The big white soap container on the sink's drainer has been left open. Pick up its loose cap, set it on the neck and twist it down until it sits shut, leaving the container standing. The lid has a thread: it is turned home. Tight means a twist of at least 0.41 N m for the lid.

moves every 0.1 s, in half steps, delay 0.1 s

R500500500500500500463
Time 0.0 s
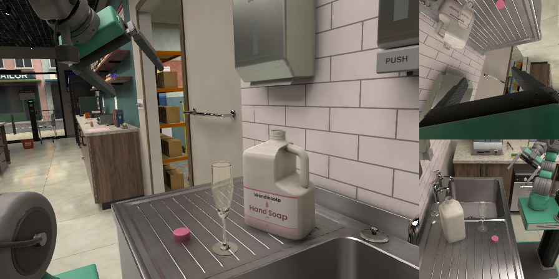C509 R461489405530552580409541507110e434490267

R502504504498498496500
R503512510493494489500
R504528521486488479500
R507544531479480466500
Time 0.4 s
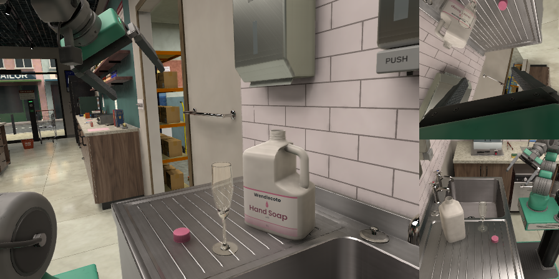C509 R462492407531554579412548501104e432488269

R509558537472474458500
R509564540470470454500
R509568537470468454500
R509570535469466456500
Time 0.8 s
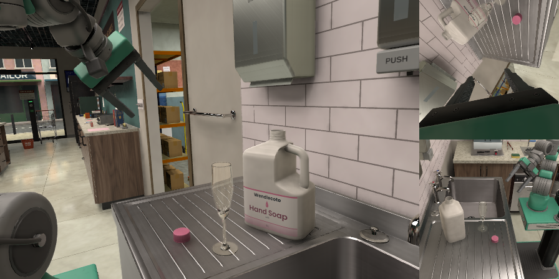C509 R464504415533560573433569474073e431482276

R510572530467466457500
R508574529467466457500
R509576525467464457500
R508578522466462459500
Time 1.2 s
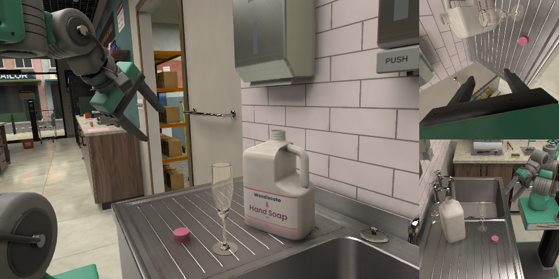C509 R465517420535565568460576448073e431477282

R509580517467460462500
R509580515467460464500
R507582511467460464500
R507582508467458464500
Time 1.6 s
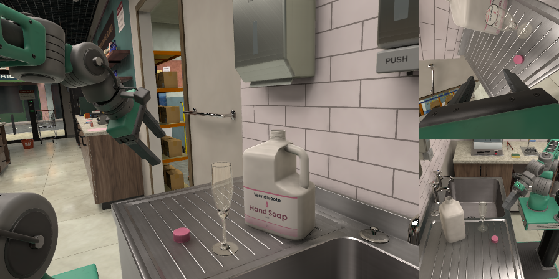C509 R467535424535572560502564423073e430471293

R506586505466456466500
R508586503466456466500
R506590502466456469500
R507592501465454470500
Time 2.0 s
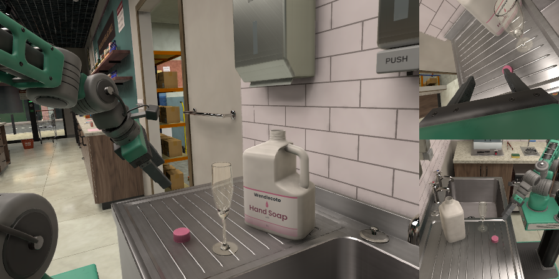C509 R468552425535577553539540417073e430467303

R511596499466452472500
R513600500466452472500
R513598503470456477500
R515592507475462480500
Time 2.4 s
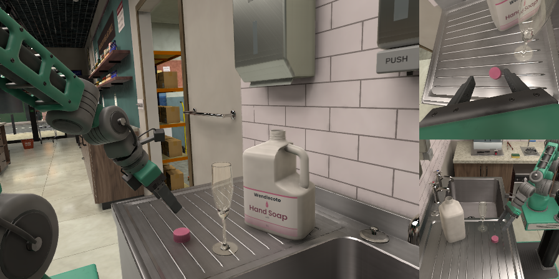C509 R471572425534582546569511429073e431465319

R515572509483474487500
R514550508489484491500
R507524508
R503510502
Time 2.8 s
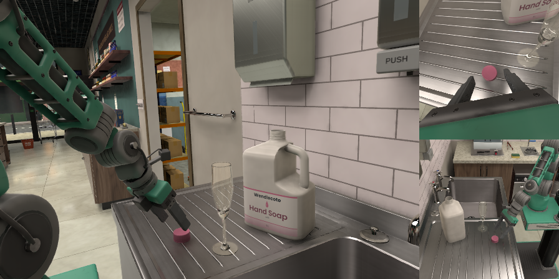C509 R473583426534584542578500438073e432465329

hold
hold
hold
R502506504
R505514509
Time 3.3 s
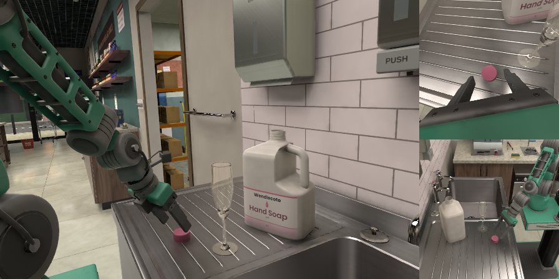C509 R473584427534584543579500438073e433465331

R510524513
R513530515500500500480
R513530515
R511526516
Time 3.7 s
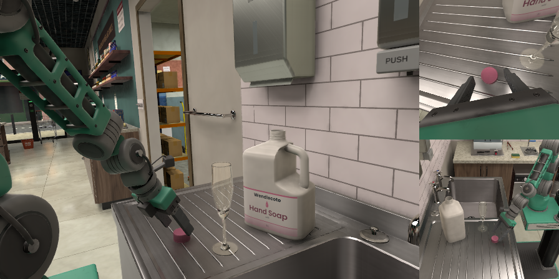C509 R476589429534584543578500438073e434467338

R509520512
R505514506
hold
hold
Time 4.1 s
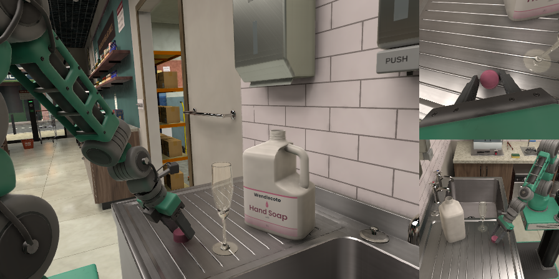C509 R477592431534584543578500438053e435468342

hold
R500500500500500500460
R500500500500500500460
R500500500500500500460
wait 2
R500500500500500500460
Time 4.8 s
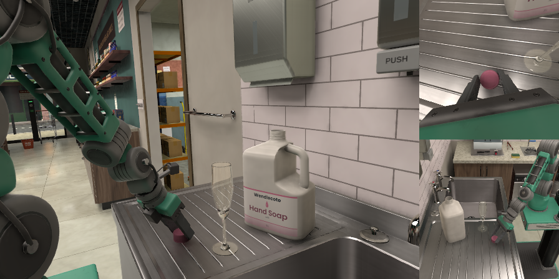C509 R477592432534584543578500438046e435468342

R500500500500500500490
R500500500500500500490
R501500498500500500490
hold
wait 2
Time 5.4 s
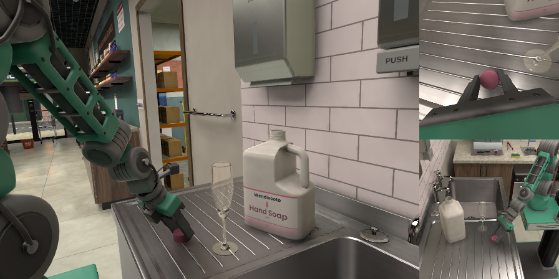C509 R477592431534584543578500438046e435468342

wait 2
R499484502500498500500
R499464502500496500500
R499434502499492502500
R500410500499488502500
R500392500497486500500
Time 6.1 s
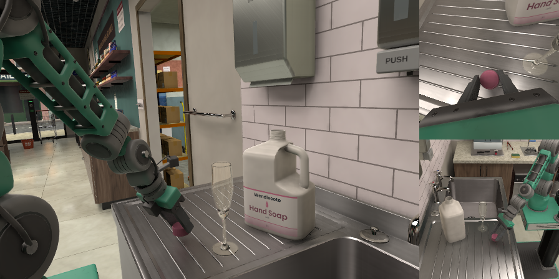C509 R477583432532584544581500441046e433465333

R498384499497486500500
R499382502497486500500
R500384503499486502500
R505386504499484502500
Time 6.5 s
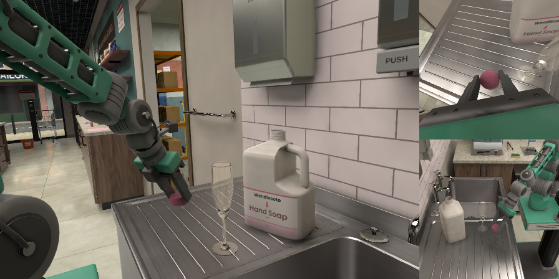C509 R477561432527585546586500449046e429464320

R512384504499484502500
R526386505499484502500
R539392508499484502500
R559404512500482500500
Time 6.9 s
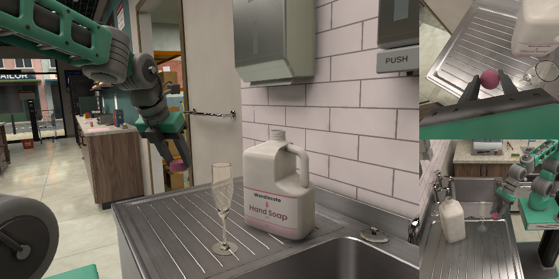C509 R480538432521585548591500459046e427463317

R573416516500482500500
R588434517500484500500
R598448520501486498500
R607464522503486500500
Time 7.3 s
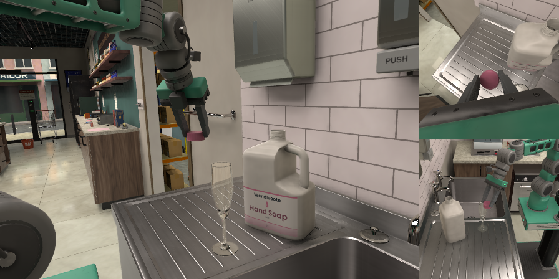C509 R495522435515585550596500470046e432461328

R610478522503488500500
R614490520503488500500
R612496521503490500500
R614498522503490500500
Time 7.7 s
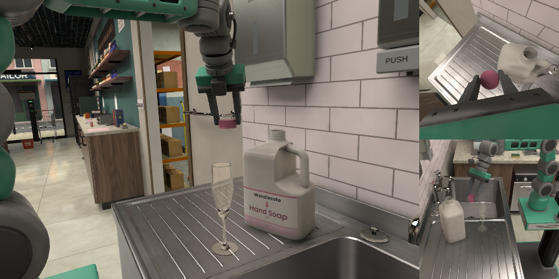C509 R514518439511585552598500478046e444463338

R613500524503490500500
R602502521503492500500
R589502519503494500500
R563498513503494500500
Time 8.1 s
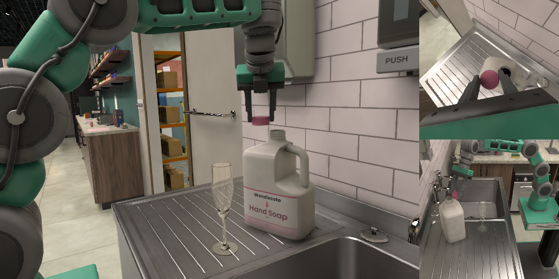C509 R536518443508585553599500485046e466471349

R541500509
R518502503
hold
hold
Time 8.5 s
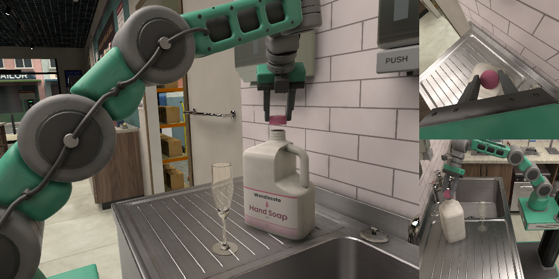C509 R546518445506584554599500488046e481483355

R500498500
hold
hold
hold
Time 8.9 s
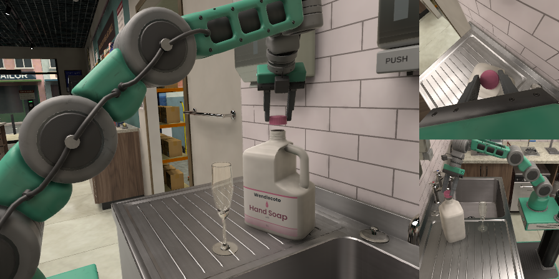C509 R546518445506584554599500488046e481483355

R499500502503500500500
R499502502510500497500
R498504496515500497500
R501506493516500495500
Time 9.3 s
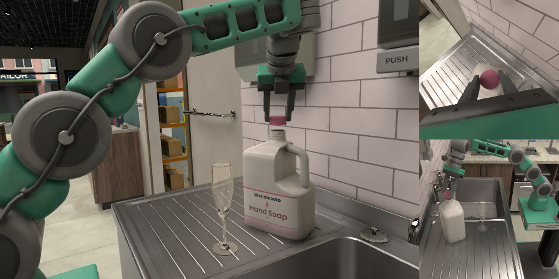C509 R545518445506582556599501488046e478480353

R502508494515500497500
R500510497514500498500
R500510497514500498500
R500510497
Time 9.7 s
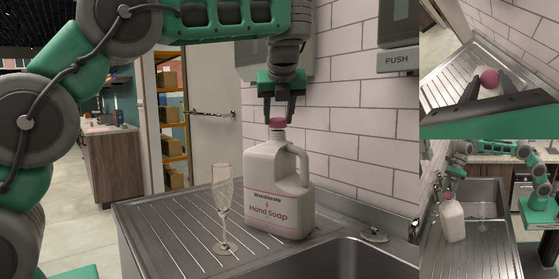C509 R545520444508575566599500488046e470473347

R500510500
R499510504
R501506506497500500500
R502502504489500501500
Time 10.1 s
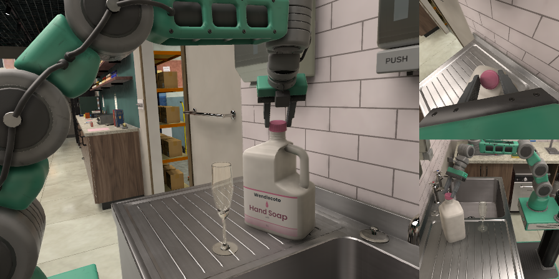C509 R545522444508573567599500488046e470473347

R502502504478500503500
R500508503475500503500
R500510503480500503500
R500510500489502501500
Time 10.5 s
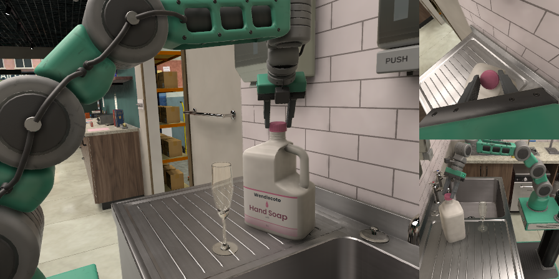C509 R545523445507582557599500488046e475477352

R500510500
R500510500
R500510500
R500512500
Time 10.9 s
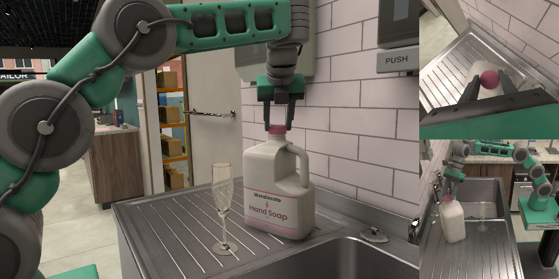C509 R546525445507584554599500487046e475478352

R499512502
R500508500
hold
hold
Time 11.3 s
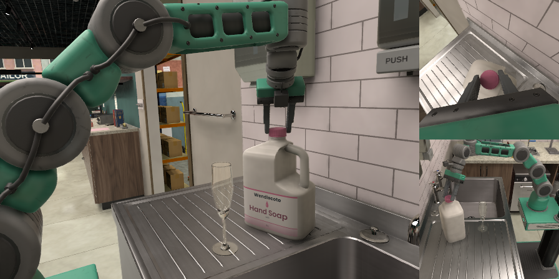C509 R545526445507584554599500487046e474477352

R502506501500508500500
R502506501500520500500
R503506502500534500500
R503506502500542500500
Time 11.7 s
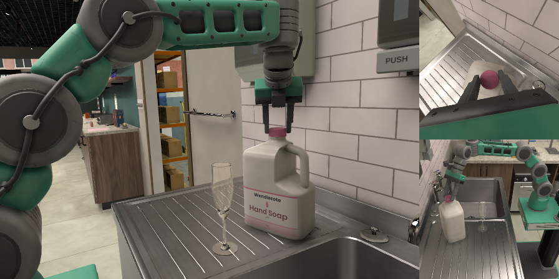C509 R545526445512584553598500479046e471475351

R504506501500546500500
R503506500500548500500
R503506500500548500500
R503506500500548500500
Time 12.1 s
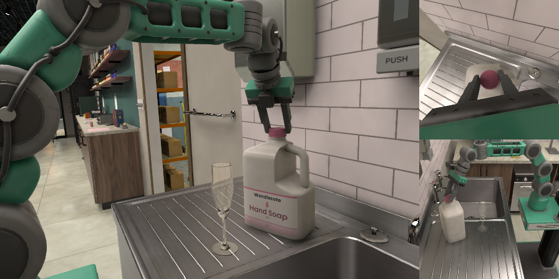C509 R546526444530584546584499446046e458469350

R503504500500548500500
R503504500500548500500
R503504500500548500500
R503504500500548500500
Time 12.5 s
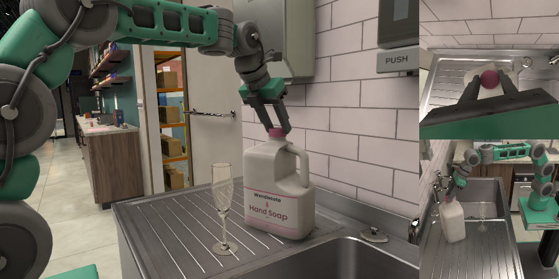C509 R547526444543584533562499421046e454469353

R503504500500548500500
R503502500500548500500
R503502500500546500500
R503502500500546500500
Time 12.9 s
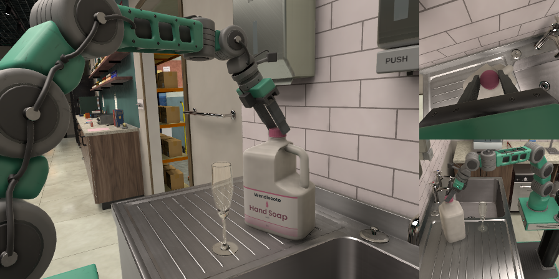C509 R547526443552584517533499405046e454473362

R503500500500540500500
R503500500500534500500
R502500501500524500500
R500498500500516500516
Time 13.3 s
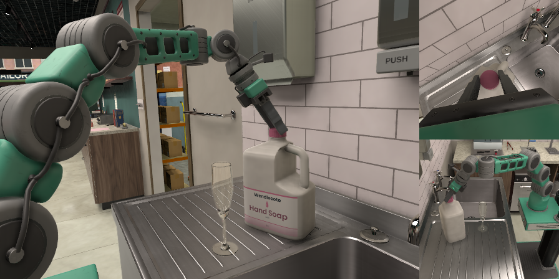C509 R547526443554584505510499400046e457480374

R500498500500508500500
hold
hold
hold
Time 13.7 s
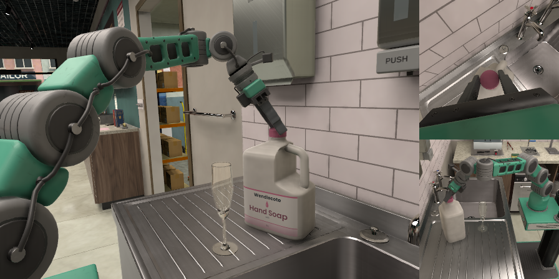C509 R547526443554584503506500400056e457482377

hold
R503500500
R502500501500490497500
R502502501500478497500
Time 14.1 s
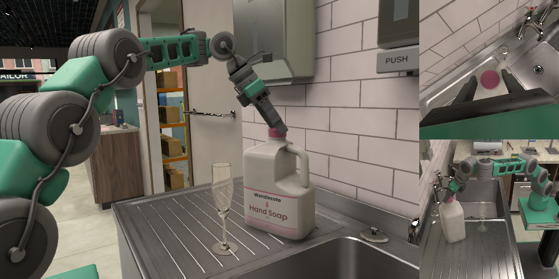C509 R547526444555584504508499400062e457481376

R500504500501462496500
R500506503504448495500e476438403
R498510503504438495500
R495508504505436496500
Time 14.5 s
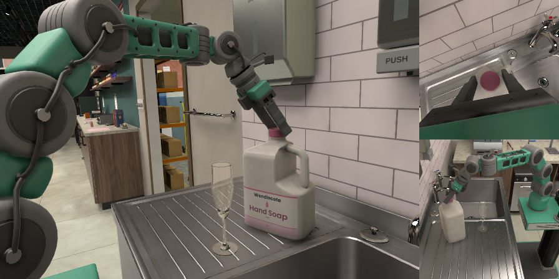C509 R548527444554582518533499406062e454473364

R495506504506436495500
R496502505506436495500
R495500504507436498500
R495500504507436498500
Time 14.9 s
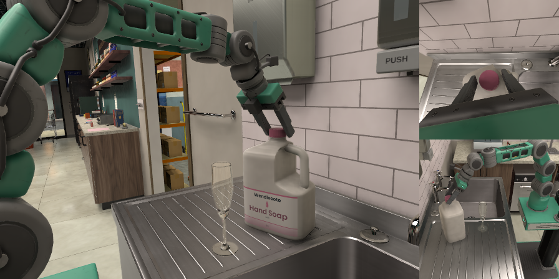C509 R547528445542579544573499432062e453467348

R496502502507436498500
R496500502506436499500
R496498502503436500500
R496500502502436501500
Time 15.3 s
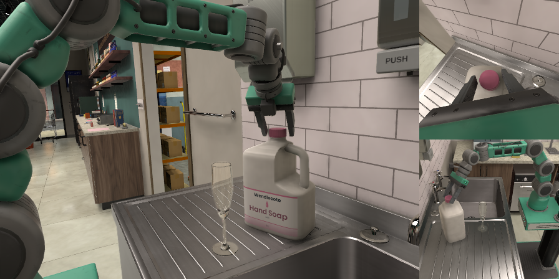C509 R546528445524577559593499463062e458468347

R494500501502438501500
R496502499502446501500
R498502499502460501500
R497502498502472501460
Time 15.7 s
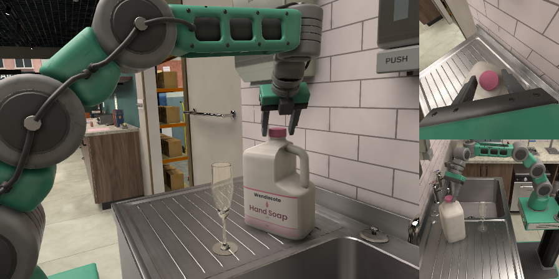C509 R545528445498577564600499504062e479480351

R497502498499486502460
R498504499499494502460
hold
R500500500502500501460
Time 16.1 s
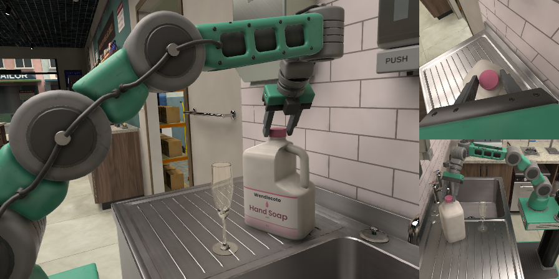C509 R545528445493577563599500510047e485485352

R501498498500500500460
R501498498500502500490
R503498500500510500490
R503498500503522500490
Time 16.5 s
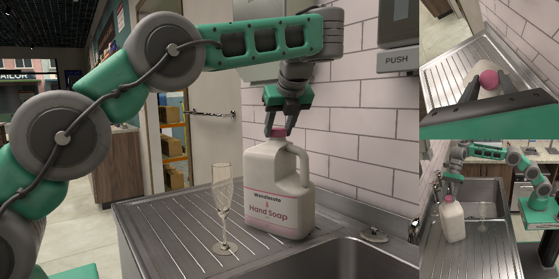C509 R545528445494577563600500509046e485485352

R504498501502534501500
R504498501500544500500
R504498501500548500500
R504498498501548498500
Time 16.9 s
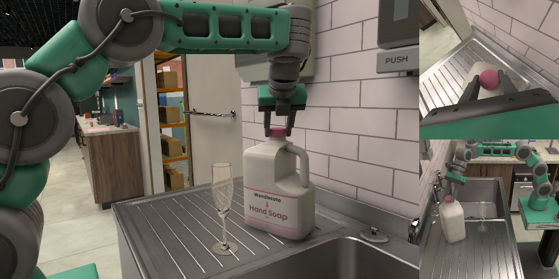C509 R546529445512577563598500481046e468473348

R504498498501548498500
R504500498500548500500
R504500498500548500500
R502500497500548500500
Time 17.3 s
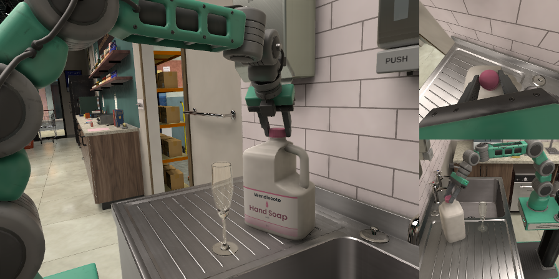C509 R546529445530577556588500453046e458469346

R502500497501548498500
R502500497500548500500
R502500497500546500500
R502500497500548500500
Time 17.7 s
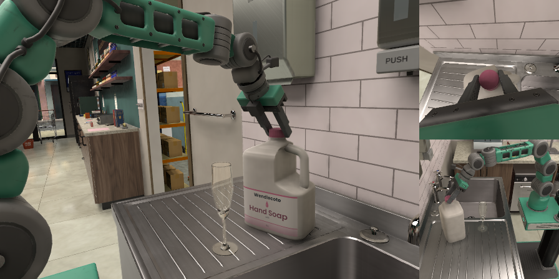C509 R547529444549577542565500424046e451467348

R502500497500548500500
R502500497500548500500
R502500497500546500500
R501500496500546500500
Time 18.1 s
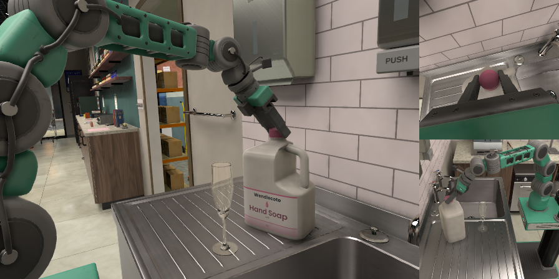C509 R547529444559577523537500407046e450470357

R501498496500548497500
R500498497498548499500
R500498497500542500500
R500498497500534500500
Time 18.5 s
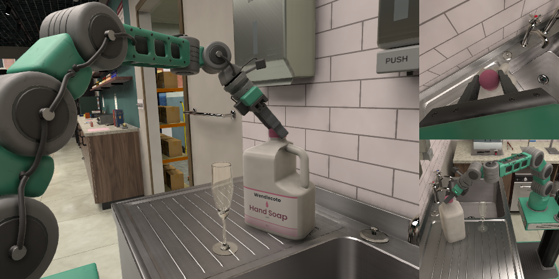C509 R548529443564577503505500400046e453477371

R498498499498524499500
R498500499498514499517
R499500502500506500500
hold
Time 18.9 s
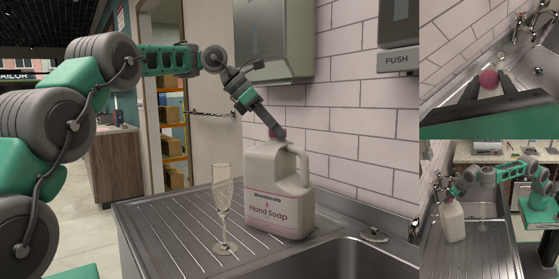C509 R548529443564577496493500400046e455484379

R499500502498500499500
R500500500
hold
hold
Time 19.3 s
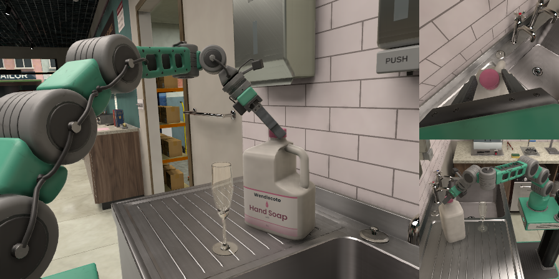C509 R547529443564577495493500400063e455484380

hold
R500500500
R500500500500498500500
R502498501500490500500
R503498500500476500500
R503496500500458500500
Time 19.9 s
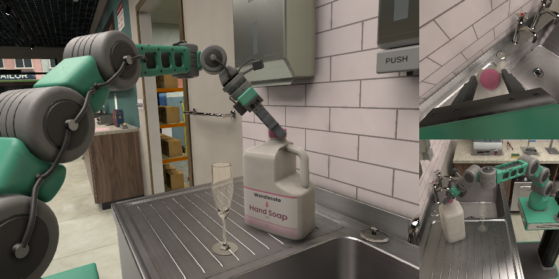C509 R548529443565576499500499400063e454480375

R500496500502444501500
R498496503502434501500
R498498503502432501500
R496498505502430501500
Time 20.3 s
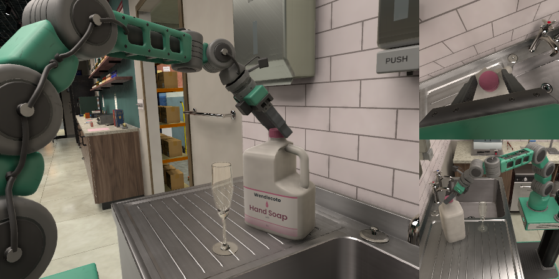C509 R548528444560576525539499408063e450470356

R495498504502430501500
R495498504502430501500
R495498504500430503500
R496500505500430503500
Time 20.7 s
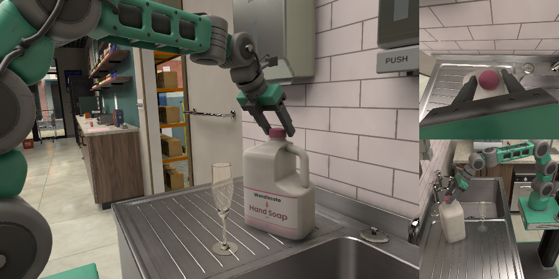C509 R547528444545576546572499431063e451467348

R496500502502430501500
R496500502502432501500
R494498501502432501500
R497500500502436501500
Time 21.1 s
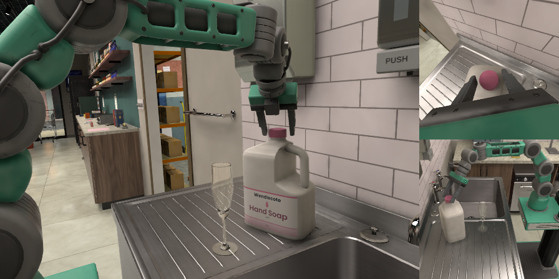C509 R546527445516577562597500476063e465472347

R498500499502442501500
R498502499502456501500
R498504499500470500460
R497504498500484500460
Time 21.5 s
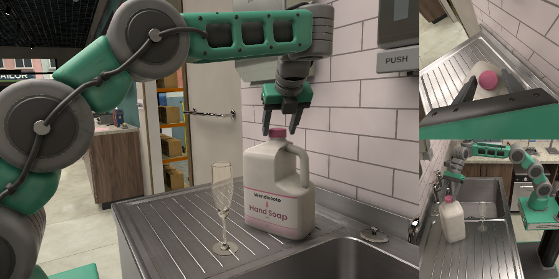C509 R546528445496577564600500507063e482483351

R497500498500494500460
hold
hold
R500500500500500500460
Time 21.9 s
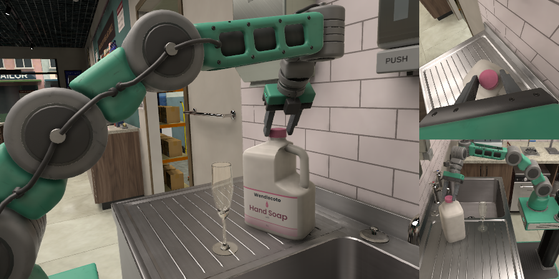C509 R545528445494577564600500510047e484485352

R503500500500500500460
R503500500500500500490
R503500500500500500490
R503500500500500500490
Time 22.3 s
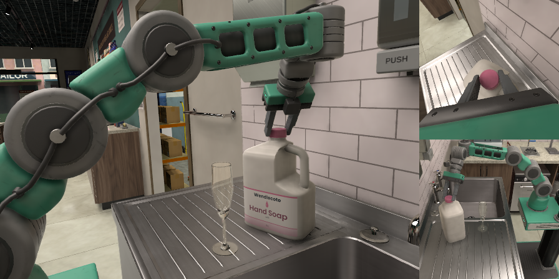C509 R545528445494577564599500510046e484485352

hold
hold
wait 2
R504504501500506500500
R504508501500516500500
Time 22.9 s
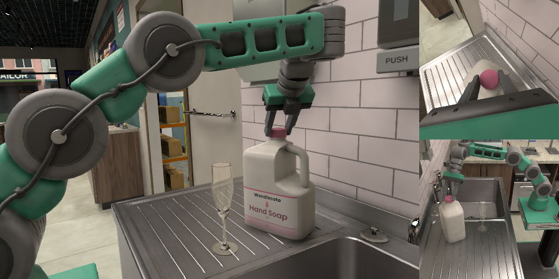C509 R545528445494577564600500509046e484484351

R504514501500526500500
R506520502499534502500
R506526502500538503500
R507532501500540503500
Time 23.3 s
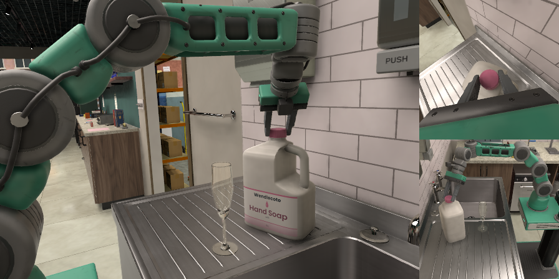C509 R545528445506576564600499492046e474477349

R507536501499542502500
R507540501498542503500
R507542501498540503500
R507544501498540503500
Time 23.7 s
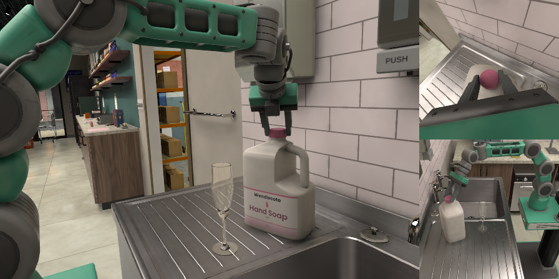C509 R546528445526576560592499462046e459470346

R507544501498540503500
R507544501498540503500
R507546501498540506500
R507546501498542506500
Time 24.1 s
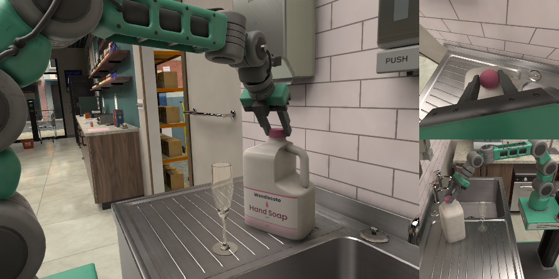C509 R546528444541575551579499438046e452468346

R507546501496542505500
R507546501496540505500
R507546501499540504500
R507546501499540504500
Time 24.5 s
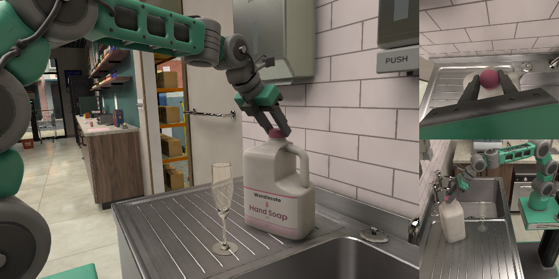C509 R547528444554575538558500419046e450468349

R507546501498540506500
R507546501498540506500
R508546499499540504500
R508544499499540504500
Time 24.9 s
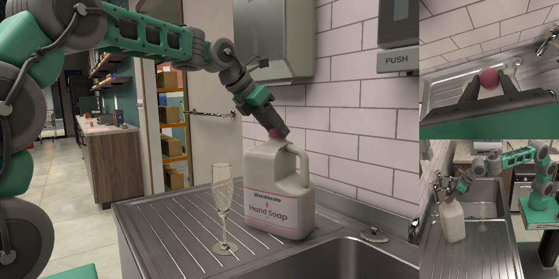C509 R547528443562575522534500406046e450471357

R508544499498538506500
R508542499499534504500
R508542499499528504500
R508540499499522504500
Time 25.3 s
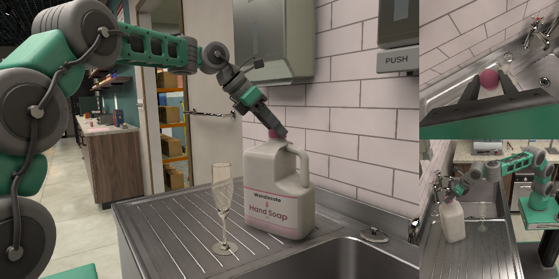C509 R547528443565575508511500401046e452476368

R508538499499516504500
R507538498499516504500
R507538498499518504500
hold
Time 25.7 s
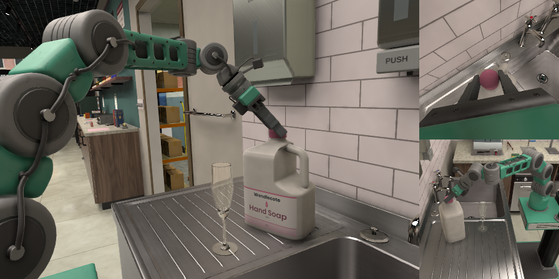C509 R547528443565576504506500400046e452478371

hold
hold
R507522498499512504517
R507510498499512504522
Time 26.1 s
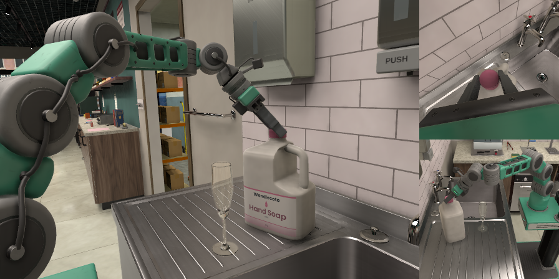C509 R547528443565576503505500400046e453478372

R507508498
hold
hold
R498500499
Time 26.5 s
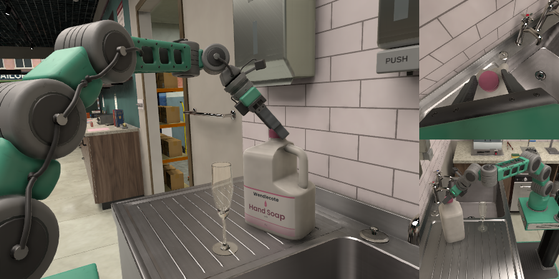C509 R548529443564577501501500400068e454480374

hold
R498496499500500500540
R493480499500496500540
R484458495499490502534
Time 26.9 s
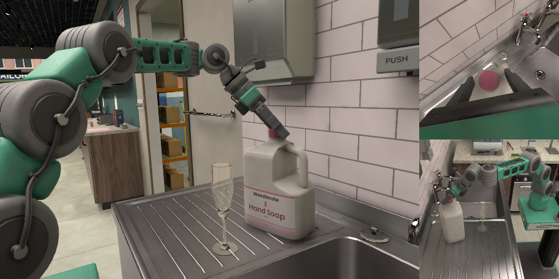C509 R548528443564577501502500400085e454479374

R464442477499484504500
R449436455500480510500
R435436437499480514500
R434442431499480514500
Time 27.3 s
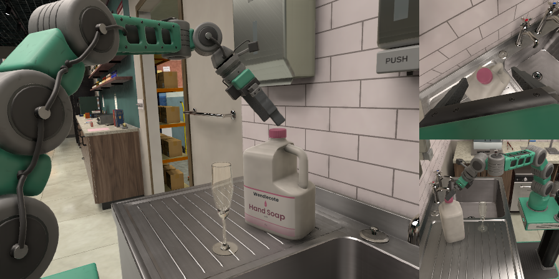C509 R540517437561579508512500401110e450473366

R438454437497482513500
R447460441497486513500
R462472458497490510500
R477484474498494506500
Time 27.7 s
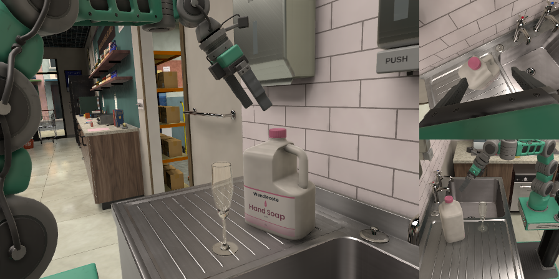C509 R528507424552584514524500403110e441464347

R489494489
hold
hold
hold
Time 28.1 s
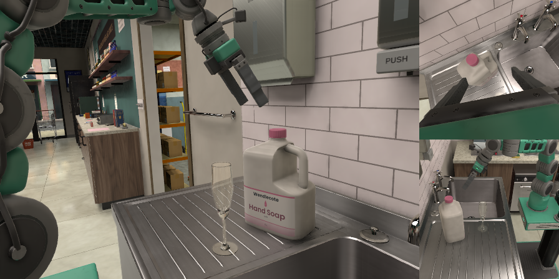C509 R526506423551585514526500403110e441463345

hold
hold
R500500500
hold
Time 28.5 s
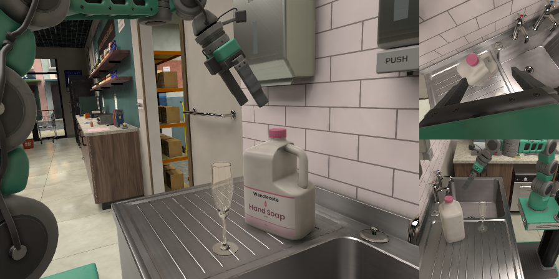C509 R526506423551585514525500403110e441463345

hold
hold
hold
hold
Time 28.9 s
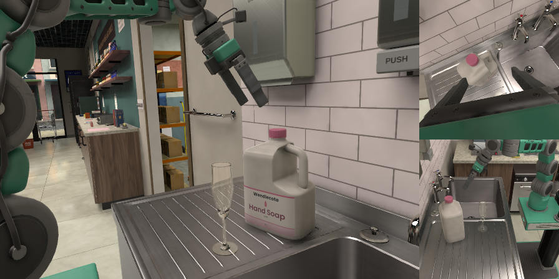C509 R526506423551585514525500403110e441463345

done
